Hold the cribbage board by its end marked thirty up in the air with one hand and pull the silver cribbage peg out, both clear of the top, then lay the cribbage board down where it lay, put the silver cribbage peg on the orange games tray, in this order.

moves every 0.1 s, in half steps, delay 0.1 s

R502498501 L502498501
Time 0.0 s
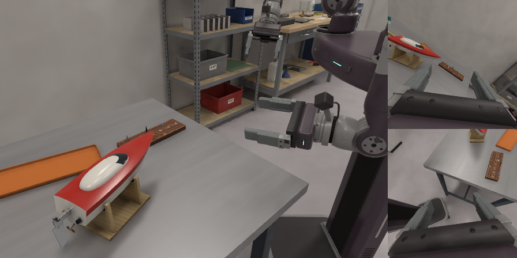C530 R563567492476573436404492527094e590457520 L534570383412507548544469585094e592499362

B503498498
B511492491
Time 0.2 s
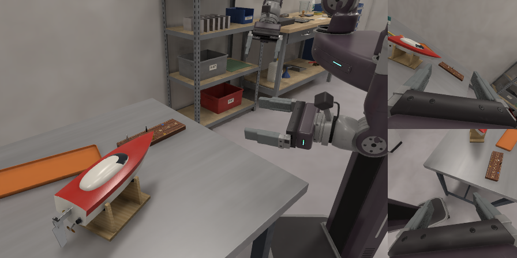C530 R563567492476573436404492527094e590457520 L534570383412507548544469585094e591499362

B522484483
B532476475
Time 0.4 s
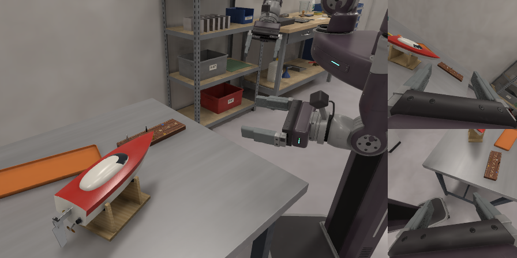C530 R562566494474573437405491529094e589457522 L532570386413507549545469584094e589499364

B540469468
B547464462
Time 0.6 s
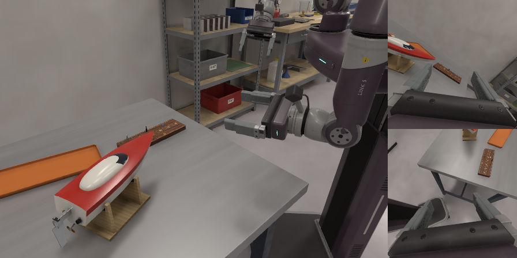C530 R556567503472573438406492533094e585457528 L522570396415507553548469582094e580499371

B550461460
B550460459
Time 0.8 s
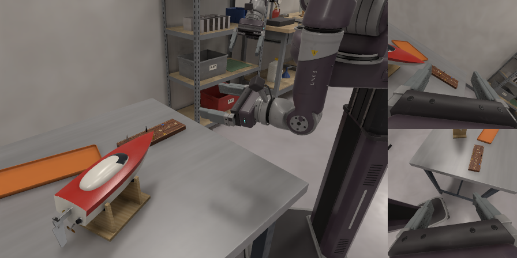C530 R548567517468573439408492538094e580457539 L508570412419507558553469579094e566499382

B548463461
R506498499 B544467465
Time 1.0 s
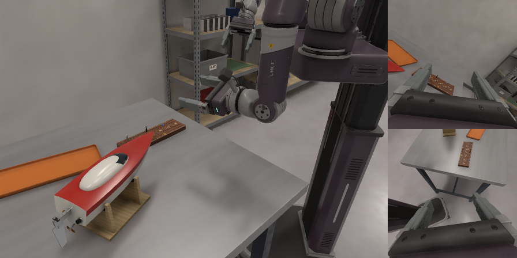C530 R542567530465573441410492544094e575457551 L495570428422507562558469576094e552499395

B538471470
B528478477
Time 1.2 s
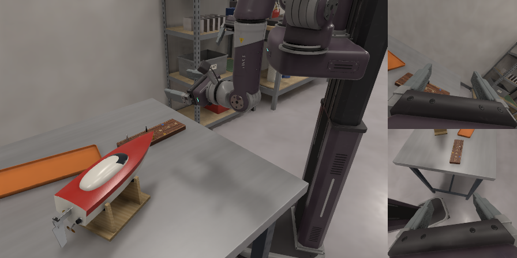C530 R537567542462573443413492548094e571457561 L486570443425507566561469573094e539499406

B518486485
hold
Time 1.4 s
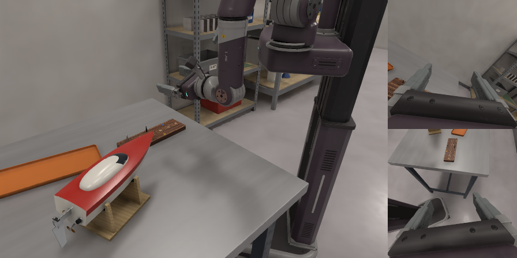C530 R534567550461573444414493551094e569457568 L480570452427508568563469571094e532499415

hold
hold
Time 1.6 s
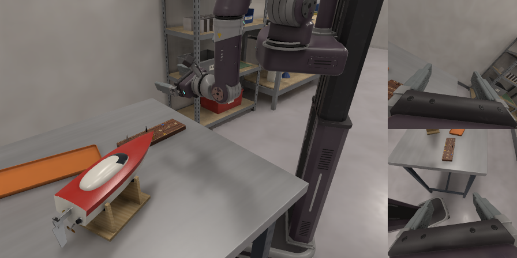C530 R534567551460573444414492551094e568457571 L479570454428507569564469571094e529499418

hold
hold
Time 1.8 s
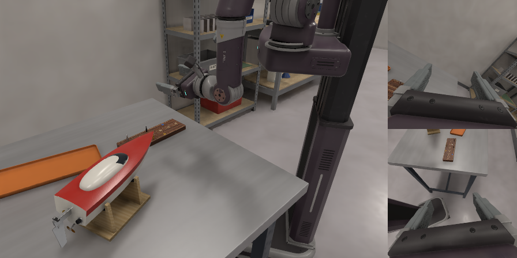C530 R535567549460573445414492551094e568457571 L480570452428507569564469570094e530499418

hold
hold
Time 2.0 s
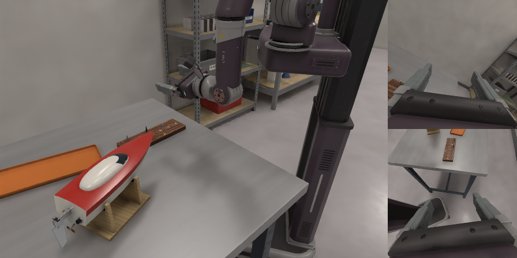C530 R535567550460573444414492551094e568457571 L480570453428507569564469570094e529499418

hold
hold
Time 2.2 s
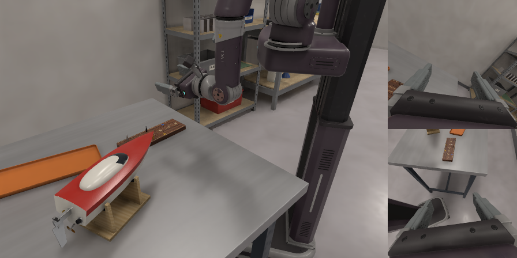C530 R534567550460573444414492551094e568457571 L479570453428507569564469571094e529499418

hold
R500500500
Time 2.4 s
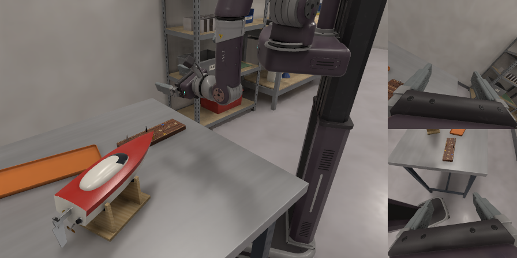C530 R535567550460573444414492551094e568457571 L480570453428507569564469570094e529499418

R491500492501502498500 L498500499498500499500
R477502480502502497500 L495500497497500498495
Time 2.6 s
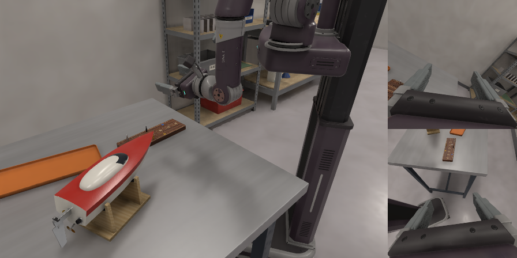C530 R534567550460573445415492551094e568457571 L480570453428507569564469571094e529499418

R458506461506504494500 L490500493492502497500
R440510445509506494500 L483502489491504496488
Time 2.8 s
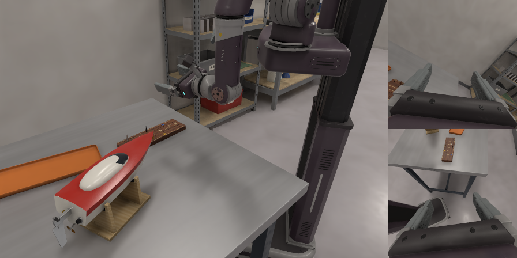C530 R531568547461574446415493552094e566457569 L479570452428509569564470571089e529498418

R429514433511508490500 L478506486487504494500
R427518429509510489500 L476508485483504494493
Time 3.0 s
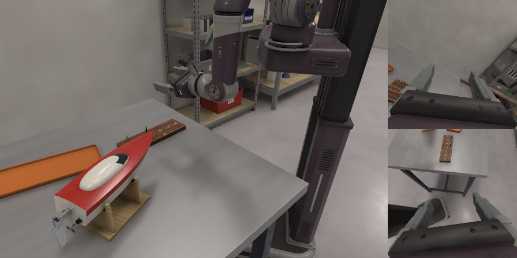C530 R524569541462578450416494554094e562457563 L477571451429513569564472571082e529497418

R429522426509510489500 L476508485479504491500
R433526426510508492500 L475510484479504491493
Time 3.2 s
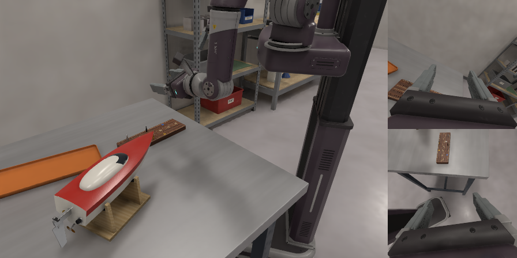C530 R516572533465581454417496556094e556458555 L474572449430519569565475572075e528495418

R436530423510508492500 L473512483479506491500
R439532421508508491500 L473512483479506491493
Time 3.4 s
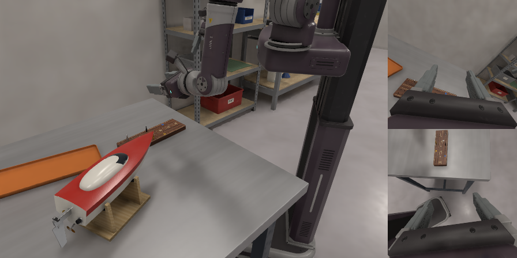C530 R509575525467584458419497558094e551460548 L471573447432527568565478573068e528493419

R442534420508508491500 L471514482478504490500
R443536418507508493500 L473514480478504490493
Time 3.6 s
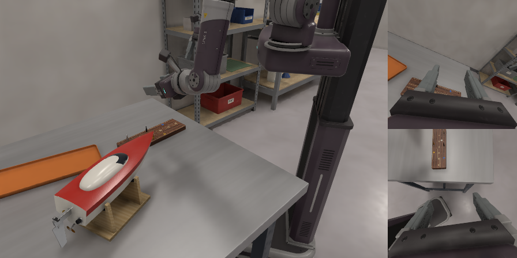C530 R503579517469587462420498560094e546462541 L467575445435534568566481573061e527492419

R448540419509506494500 L474516481479504491500
R452542416509506494500 L474516481479506491493
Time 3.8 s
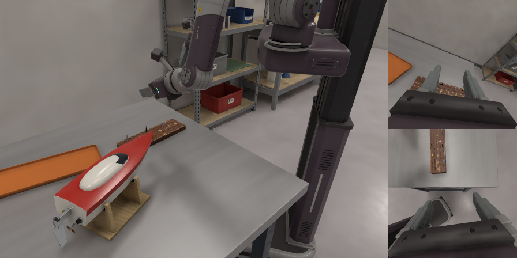C530 R497583508471589466422499562094e541466534 L464576443437542565566485573054e526490420

R454542416507508493500 L474516481479506491500
R458544418507508493500 L475518479479504491493
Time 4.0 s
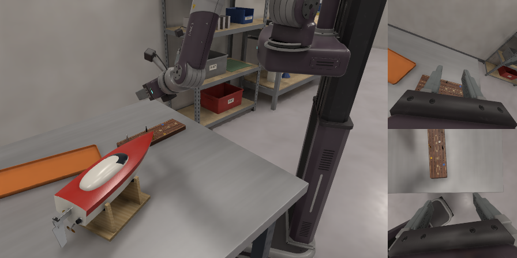C530 R492588500473591469423499564094e536471526 L461578441440548564568488573047e524490420

R466540428506506494500 L478516483481504493500
R471536434505504496500 L483514486483504494500
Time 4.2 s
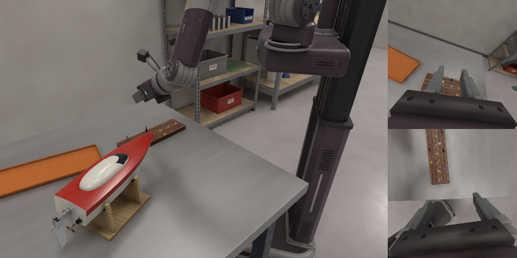C530 R488593491476593473425500566094e532476518 L458581438442555561568491573040e523490420

R474532438505504496500 L483512486484502495494
R476536434505504496500 L485514486485502493500
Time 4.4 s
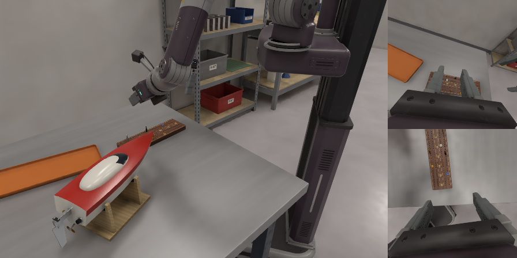C530 R485597485477594475426500567094e529480513 L456582437444559558569494572034e521490420

R476540427505506496500 L483514486485504493496
R475544424506506494500 L483514486484504495500
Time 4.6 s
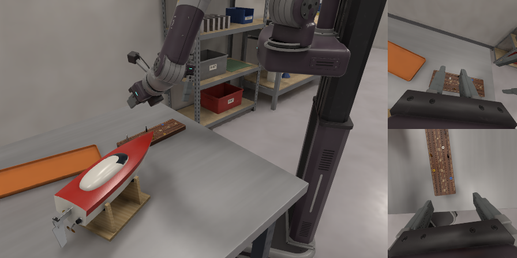C530 R483602478479595477427500568094e528485508 L454584435447564556570496572030e520490421

R477546425506506494500 L484514485486502496500
R484538440505504496500 L488510490491502496500
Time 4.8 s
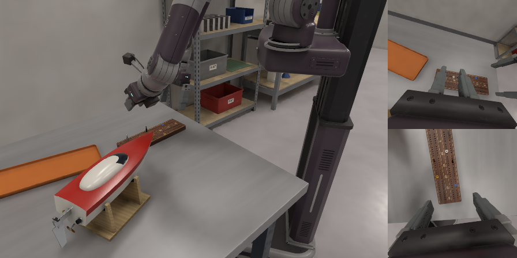C530 R480607470481596481428500570094e528493502 L452586433449568553570498571030e518490421

R491526459502504497500 L493506496492502497500
R495512478500502500500
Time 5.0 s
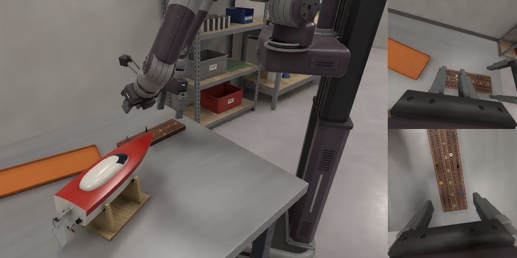C530 R478611464483597483429500571094e528501498 L450587432450570551571499570030e517491421

L502498501498500499497
L504496500500500500497
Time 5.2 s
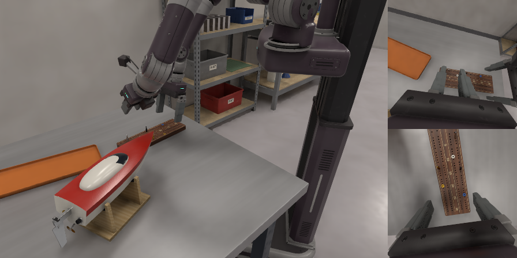C530 R478612462483597483430500571094e528504496 L450587432450571550571500570030e516491421

hold
L502498501
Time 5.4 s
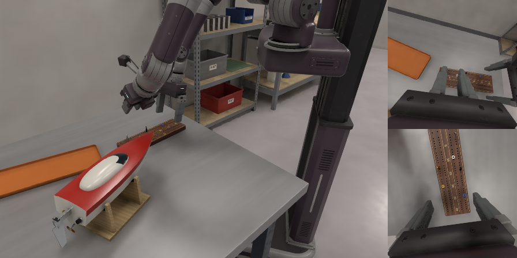C530 R478612462483597483430500571094e528504496 L450587432450571550571500570027e516491421

hold
hold
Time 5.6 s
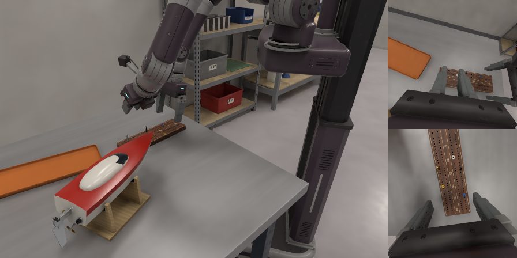C530 R477612462483597483430500571094e528504496 L450587432450571550571500570027e516491421

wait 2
L503496502
R503496502 L505494503
R505496503
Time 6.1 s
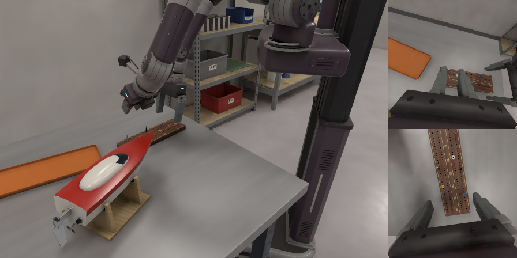C530 R477612462483597483430500571094e528504496 L450587432450571550571500570027e516491421

hold
hold
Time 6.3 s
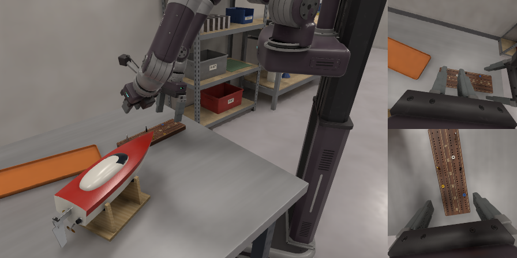C530 R478612462483597483430500571094e528503496 L450587432450571550571500570027e516491421

hold
R501510503
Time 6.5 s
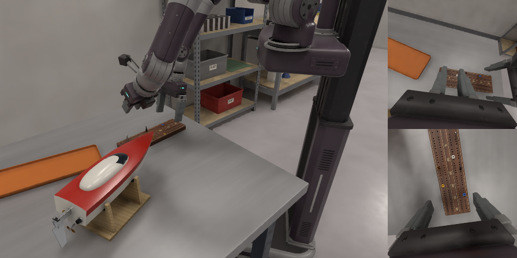C530 R478612462483597483430500571094e528503496 L450587432450571550571500570027e516491421

R500522504501500498500
R498536506
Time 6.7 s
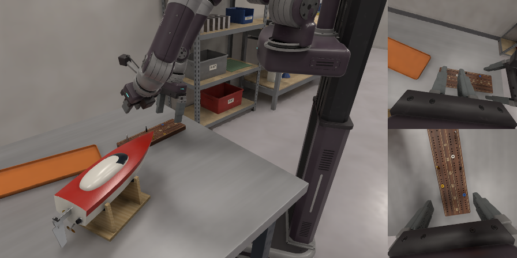C530 R478613462483597483430500571094e528504496 L450587432450571550571500570027e516491421

R498542506
R500542504
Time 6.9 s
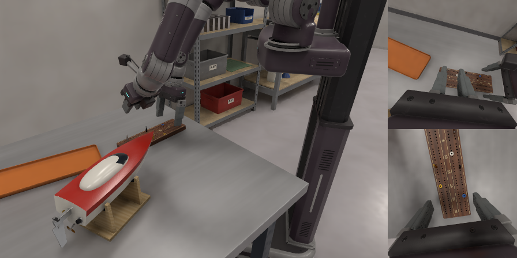C530 R477618463484597484430500571094e527508496 L450587432450571550571500570027e516491421

R501536503
R502528501
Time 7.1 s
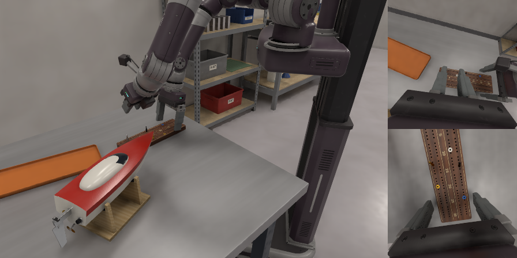C530 R477622463484597484430500571094e526513496 L450587432450571550571500570027e516491421

R502522501
R502512501
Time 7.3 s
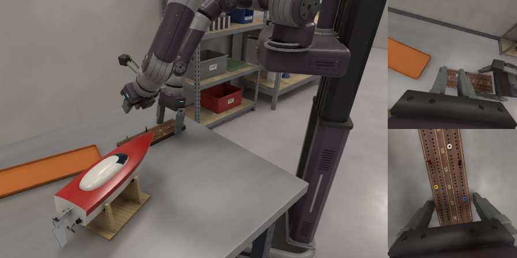C530 R477625463484597483430500571094e526516496 L450587432450571550571500570027e516491421

hold
R503498499500500500500
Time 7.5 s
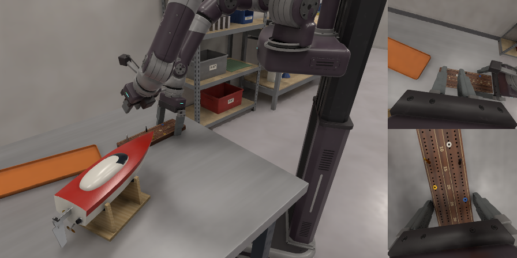C530 R477626463484597483430500571094e526518496 L450587432450571550571500570027e516491421

R502498501500500500460
R502498501500500500460
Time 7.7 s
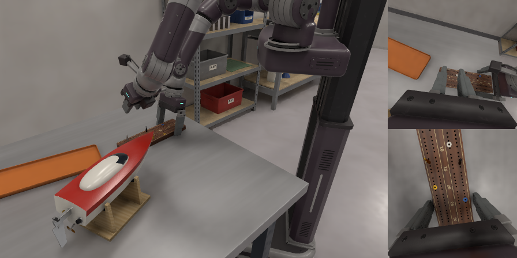C530 R477626463484597484430500571094e526518496 L450587432450571550571500570027e516491421

R503498502500500500460
R503498502500500500490
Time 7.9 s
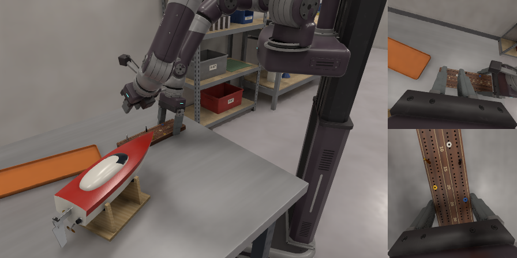C530 R477626463484597484430500571080e526518496 L450587432450571550571500570027e516491421

R503498502500500500490
R502498501500500500490
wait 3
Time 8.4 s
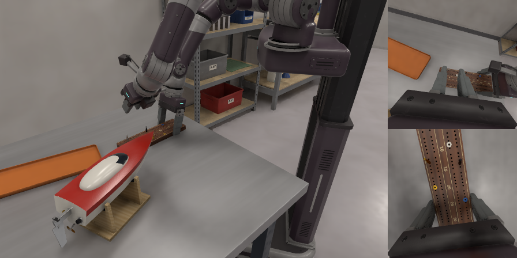C530 R477626463484597484430500571080e526518496 L450587432450571550571500570027e516491421

R502492501
R503486502
R502472501
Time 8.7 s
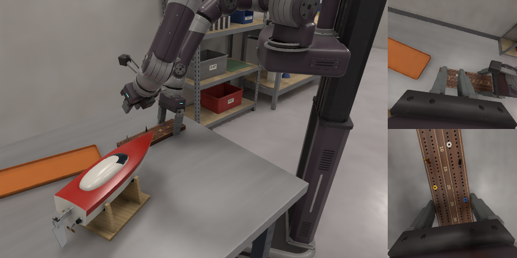C530 R477626463484597484430500571080e526518496 L450587432450571550571500570027e516491421

R503458499
R503446499
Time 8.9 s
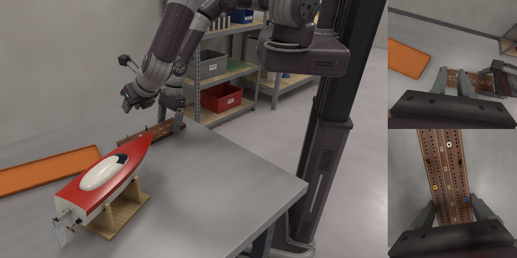C530 R477624463484597484430500571080e526515496 L450587432450571550571500570027e516491421

R502440501
R502442501
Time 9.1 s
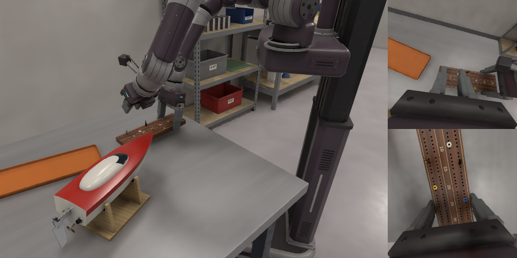C530 R477619463484597484430500571080e527510496 L450587432450571550571500570027e516491421

R502452501
R502466501
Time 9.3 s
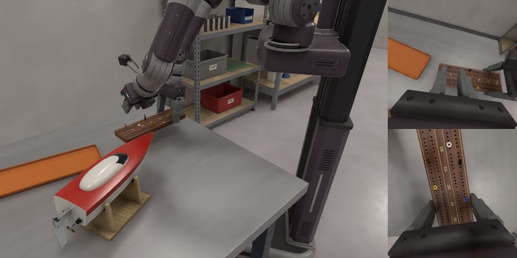C530 R477613463484597484430500571080e527505497 L450587432450571550571500570027e516491421

R503480502
R502488501
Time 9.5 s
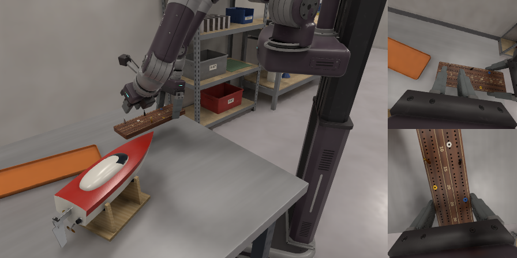C530 R477609463484597484430500571080e528502497 L450587432450571550571500570027e516491421

hold
hold
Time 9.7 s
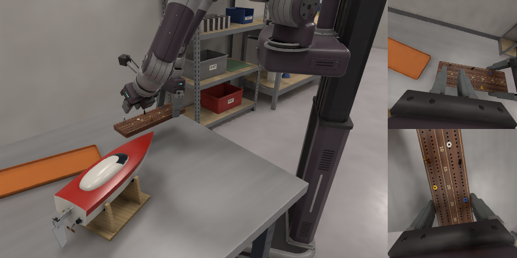C530 R477608463484597484430500571080e528501497 L450587432450571550571500570027e516491421

hold
L498504506
L491514511
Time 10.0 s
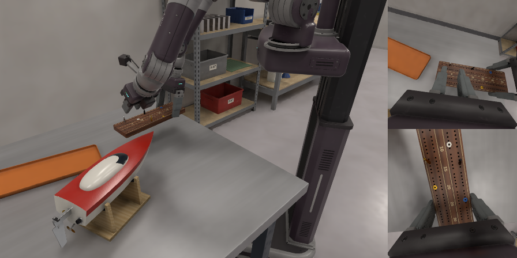C530 R477608463484597484430500571080e528501497 L450587432450571550571500570027e516491421

L479526518
L471534522497498501500
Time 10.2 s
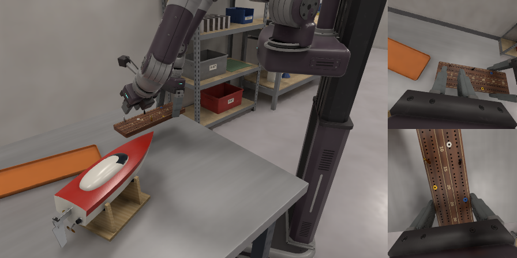C530 R477608463484597484430500571080e528501497 L449588433450571550571500570027e515492421

R502496501499500502500 L476532523
L484526518
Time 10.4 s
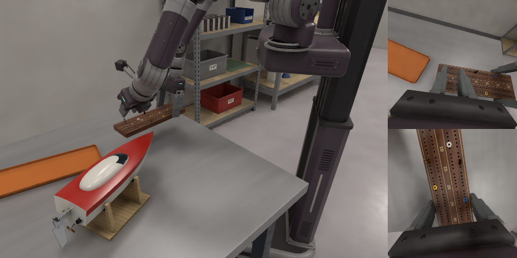C530 R477608463484597484430500571080e528501497 L446592435450571550571500570027e513496423

L489522514
L491522513
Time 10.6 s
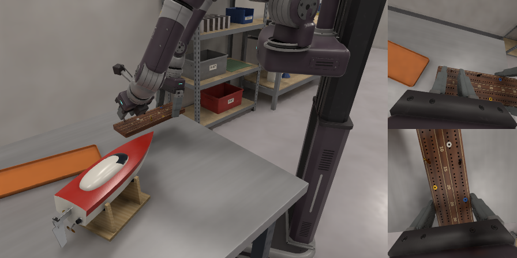C530 R477608463484597484430500571080e528501497 L443595437450571550571500571027e511499424

L492518512
L493514510
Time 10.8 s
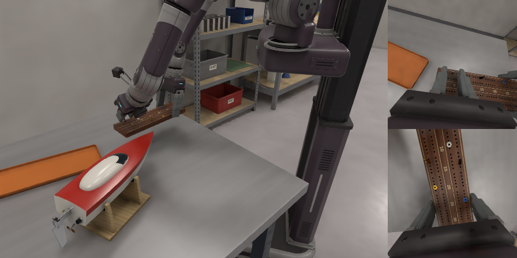C530 R477608463484597484430500571080e528501497 L442598439450571550571500571027e510501424

L497506508
hold
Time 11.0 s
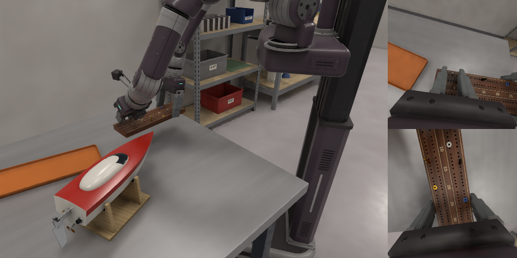C530 R477608463484597484430500571080e528501497 L441600440450571550571500571027e509503425

L504498500
L503498499500500500473
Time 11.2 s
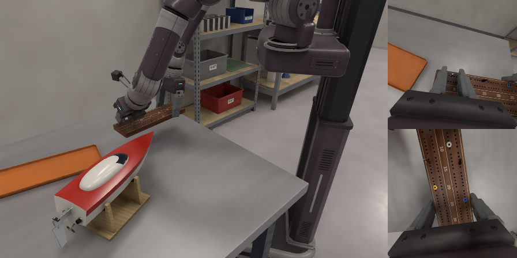C530 R477608463484597484430500571080e528501497 L441600440450571549571500571027e509504425

hold
hold
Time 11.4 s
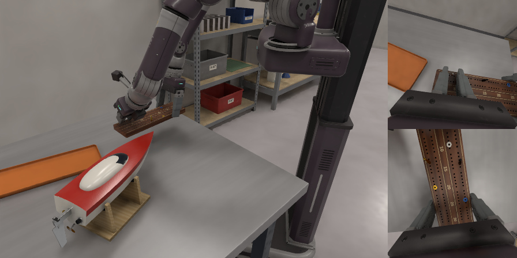C530 R477608463484597484430500571080e528501497 L441600440450571549571500571006e509504425

R503498502
hold
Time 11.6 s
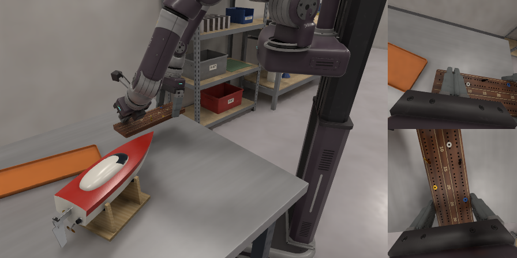C530 R477608463484597484430500571080e528501497 L441600440450571550571500571004e509504425

hold
L503490502
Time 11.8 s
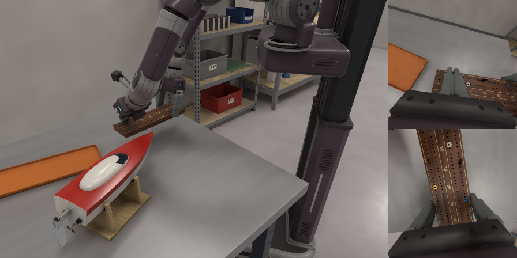C530 R477608463484597484430500571080e528501497 L441600440450571550571500571004e509504425

L503486502
L503482502
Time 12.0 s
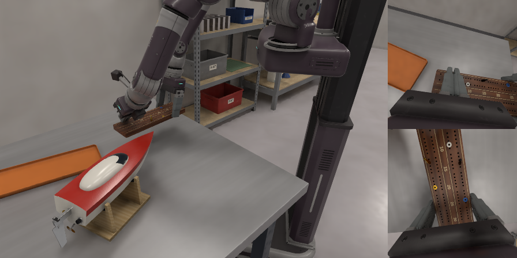C530 R477608463483597484430500571080e528501497 L441599440450571549571500571004e509503425

L503480502
L503478502
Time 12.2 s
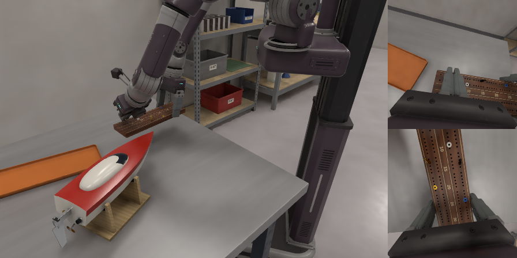C530 R477608463484597484430500571080e528501497 L441598440450571549571500571004e509502425

L505476503
L505472503
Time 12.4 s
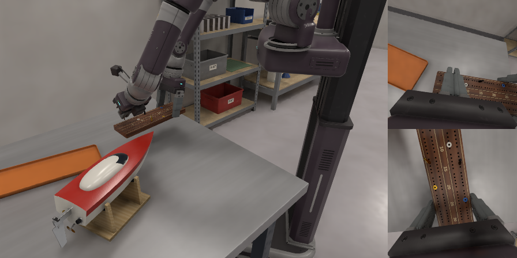C530 R477608463484597484430500571080e528501497 L441596440450571549570500571004e510500425

L505472503
L505482503
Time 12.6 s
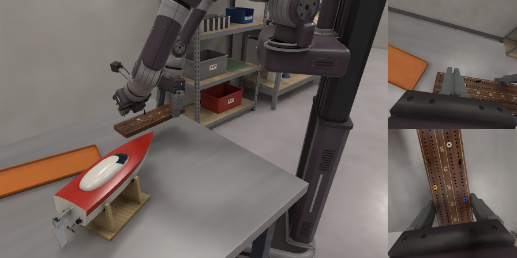C530 R477608463484597484430500571080e528501497 L441593440450571549570501571004e510498426

hold
hold
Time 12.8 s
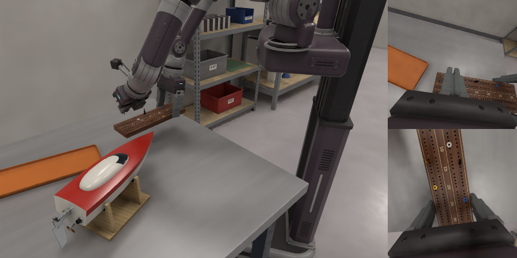C530 R477608463484597484430500571080e528501497 L441592440450571549571500571004e511496426

hold
R502508501
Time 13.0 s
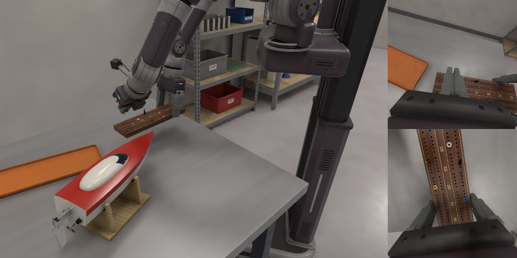C530 R477608463484597484430500571080e528501497 L441592440450571549571500571004e511496426

R502524501 L503496502
R502550501498500503500
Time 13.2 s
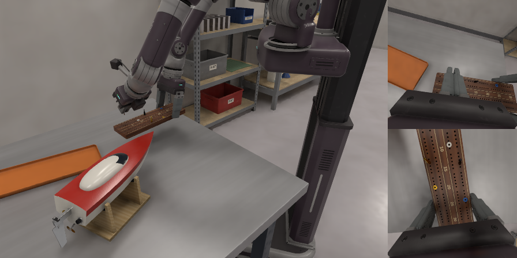C530 R477610463484597484430500571080e528502497 L441592440450571549571500571004e511496426

R502564501
R502560501
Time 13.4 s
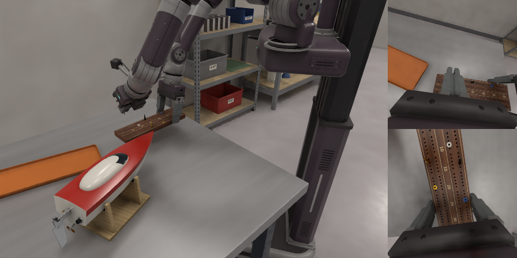C530 R477616463484597484430500571080e527506497 L441592440450571549571500571004e511496426

R502544501
R502528501
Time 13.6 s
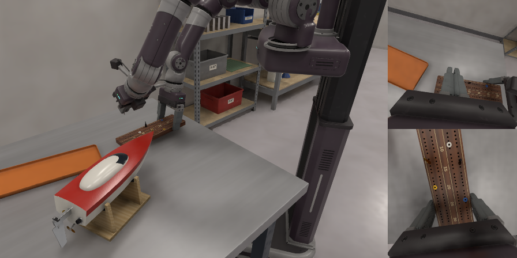C530 R477623463483597484430500571080e526513496 L441592440450571549571500571004e511496426

R502518501499500502514
R502506501
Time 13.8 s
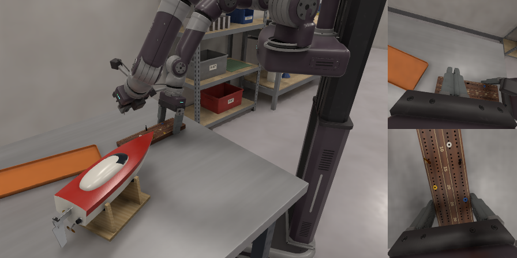C530 R477626463483597484430500571082e526516496 L441592440450571549571500571004e511496426

hold
hold
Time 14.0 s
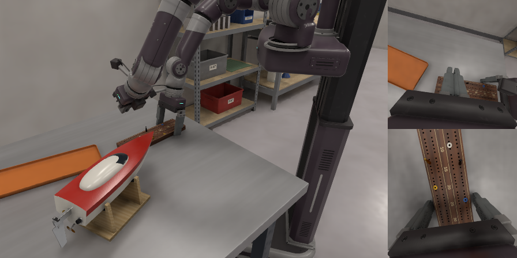C530 R477626463483597484430500571094e526518496 L441592440450571549571500571004e511496426

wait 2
R505488503 L492490495499496502500
R508472505 L478482483499488502500
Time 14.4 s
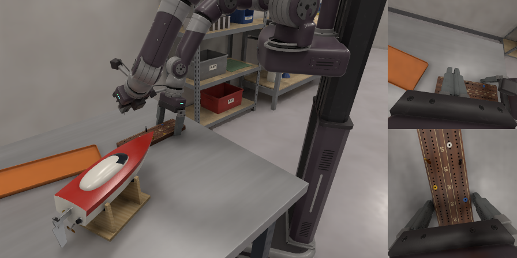C530 R477626463483597483430500571094e526517496 L441592440450571549571500571004e511496426

R516450513 L458472468500478500500
R525434523 L444468454500470500500
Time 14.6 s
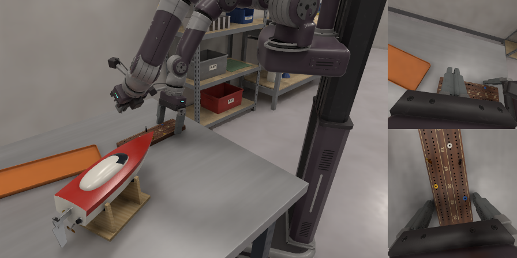C530 R477624463483597483430500571094e526514496 L439590439448571547568501573004e511496426

R540430538 L432476447498464499500
R554434549 L432494447498462499500
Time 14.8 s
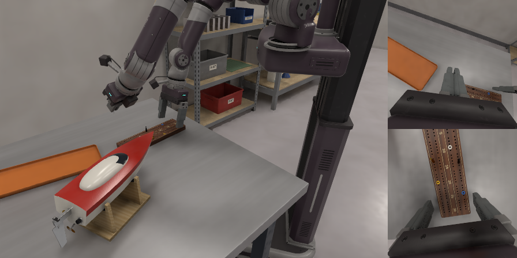C530 R479617466482597483430500571094e527506497 L433587434443571542560500580004e510495425

R559440552 L439520451497460501500
R554446549 L450544456497460501500
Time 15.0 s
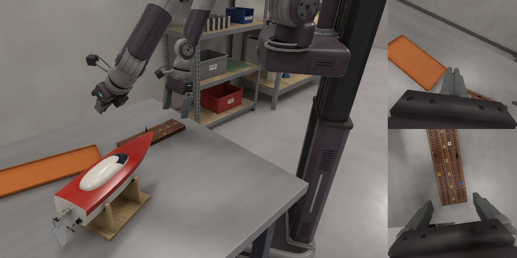C530 R485610470482597483430499571094e528496499 L425586428439571535549500587004e507496425

R542462539 L457562460497460501500
R529476526 L460570462497460501500
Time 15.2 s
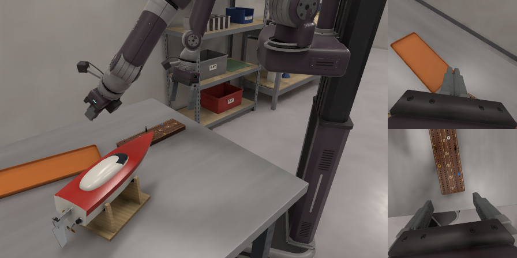C530 R490604475482597483430499571094e530487502 L420591423435572525536500593004e505501425

R516490513 L463574465497460501500
L468574468497464501500
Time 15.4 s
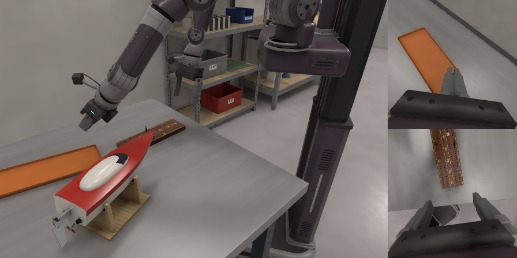C530 R493602478482597483430500571094e532484503 L415598419432572516523500597004e503509425

R505500503 L476556478498472503500
L486534484498482503500
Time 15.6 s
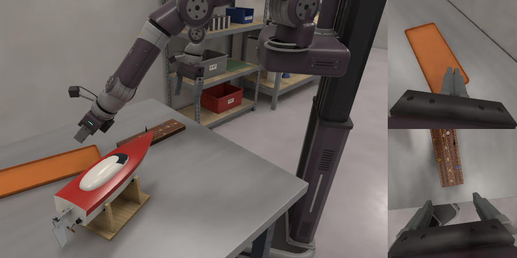C530 R493601478483597483430500571094e532483503 L411606416431572507510500599004e501518426

L497514493499490502500
hold
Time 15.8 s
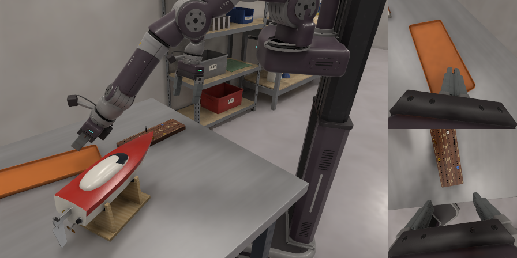C530 R493601478483597483430500571094e532483503 L409610414430571502503500600004e500523427

hold
hold
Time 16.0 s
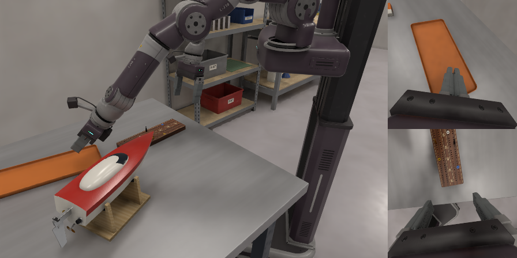C530 R493601478483597483430500571094e532483503 L409611413430571501501500600004e500524428

L503508502
L503520502
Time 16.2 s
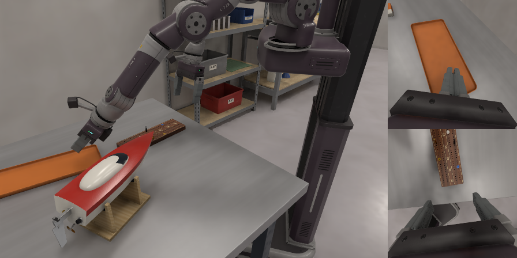C530 R493601478483597483430500571094e532483503 L409611413430571501501500600004e500524428

L503526502500502500500
L502522501
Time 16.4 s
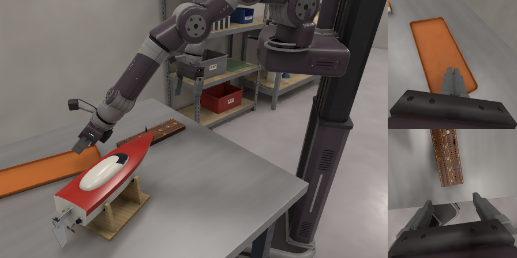C530 R493601478483597483430500571094e532483503 L409613414430571501501500600004e500527428

L503518502
L503514502
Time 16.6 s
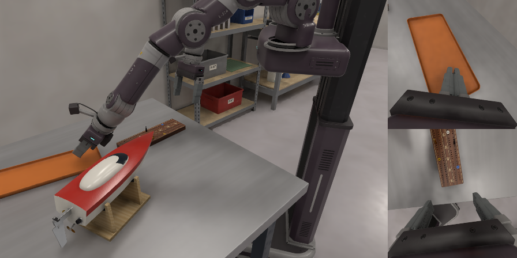C530 R493601478483597483430500571094e532483503 L409616414430571501502500600004e500529427

hold
hold
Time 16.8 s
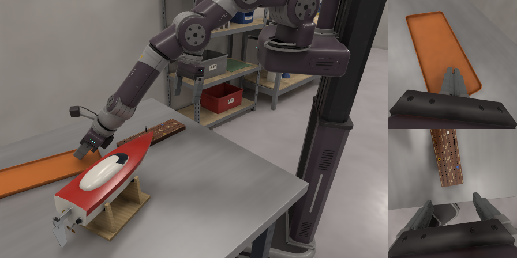C530 R493601478483597483430500571094e532483503 L409618414430571501502500600004e500531427

hold
L504498500500500500529
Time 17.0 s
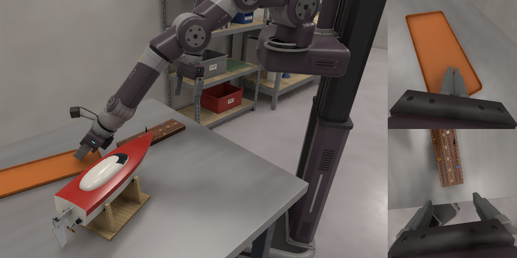C530 R493601478483597483430500571094e532483503 L409618414430571501502500600004e500532427

hold
hold
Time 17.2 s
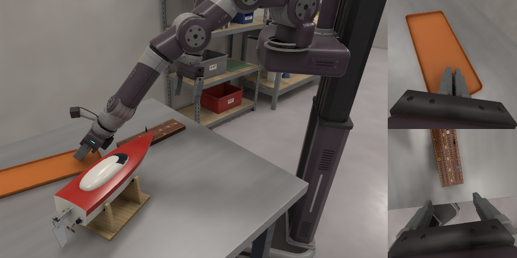C530 R493601478483597483430500571094e532483503 L409618413430571501502500600025e500532427

hold
L503490502
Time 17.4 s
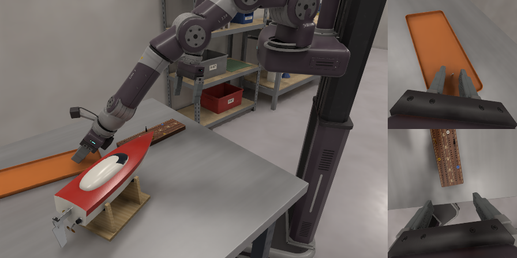C530 R493601478483597483430500571094e532483503 L409618413430571501502500600033e500532427

L503478502
L506454502
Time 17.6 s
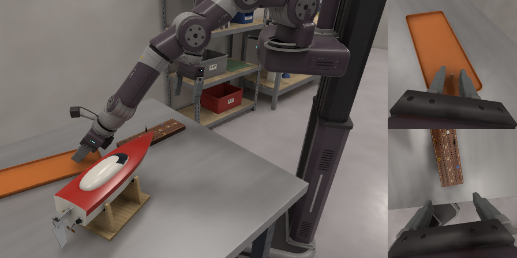C530 R493601478483597483430500571094e532483503 L409618413430571501502500600033e500531427

L508428503
L509412501
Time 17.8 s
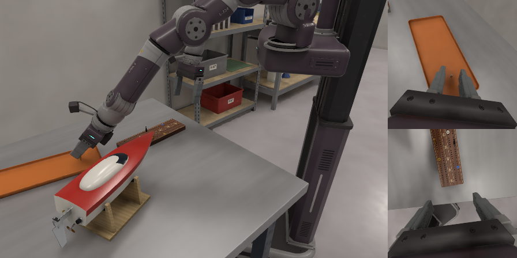C530 R493601478483597483430500571094e532483503 L409612413430571501502500600033e500527427

L509406501
L508418503
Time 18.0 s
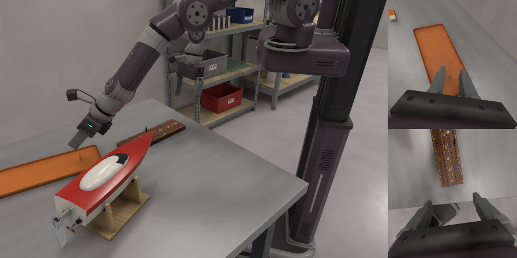C530 R493601478483597483430500571094e532483503 L410603413430571501502500600033e501519427

L506444502
L504470500
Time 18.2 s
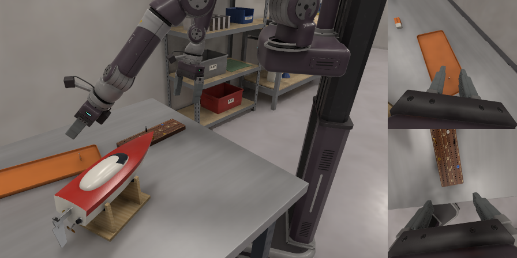C530 R493601478483597483430500571094e532483503 L411595414430571501502500600033e502510428

L503486502
L503494502
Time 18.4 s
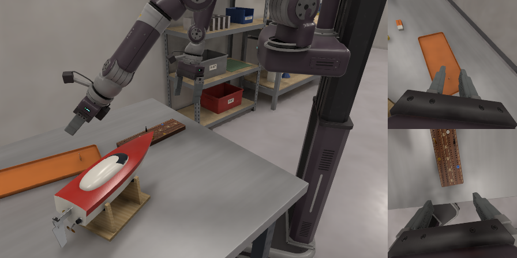C530 R493601478483597483430500571094e532483503 L411593413430571501502500600033e502507428

hold
hold
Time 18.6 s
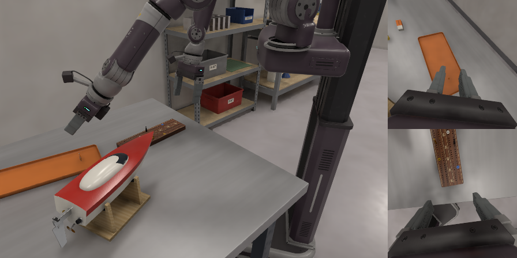C530 R493601478483597483430500571094e532483503 L411593413430571501502500600033e502507428

hold
hold
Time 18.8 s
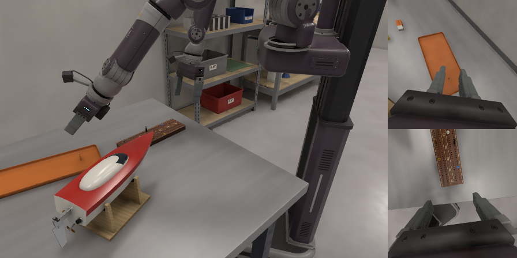C530 R493601478483597483430500571094e532483503 L411593413430571501502500600033e502506428

hold
hold
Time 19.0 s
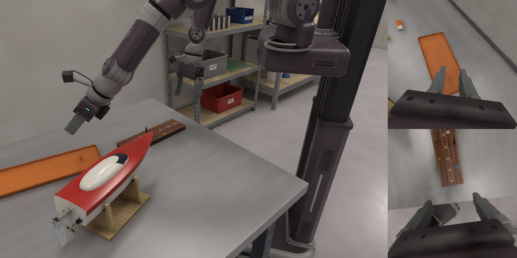C530 R493601478483597483430500571094e532483503 L411593413430571501502500600033e502506428

hold
hold
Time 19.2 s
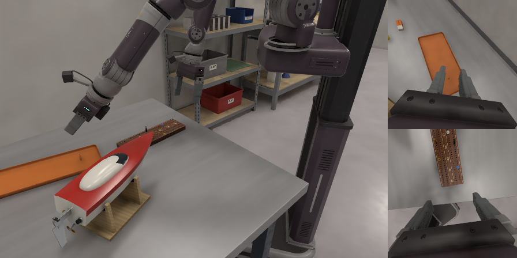C530 R493601478483597483430500571094e532483503 L411593413430571501502500600033e502506428

done
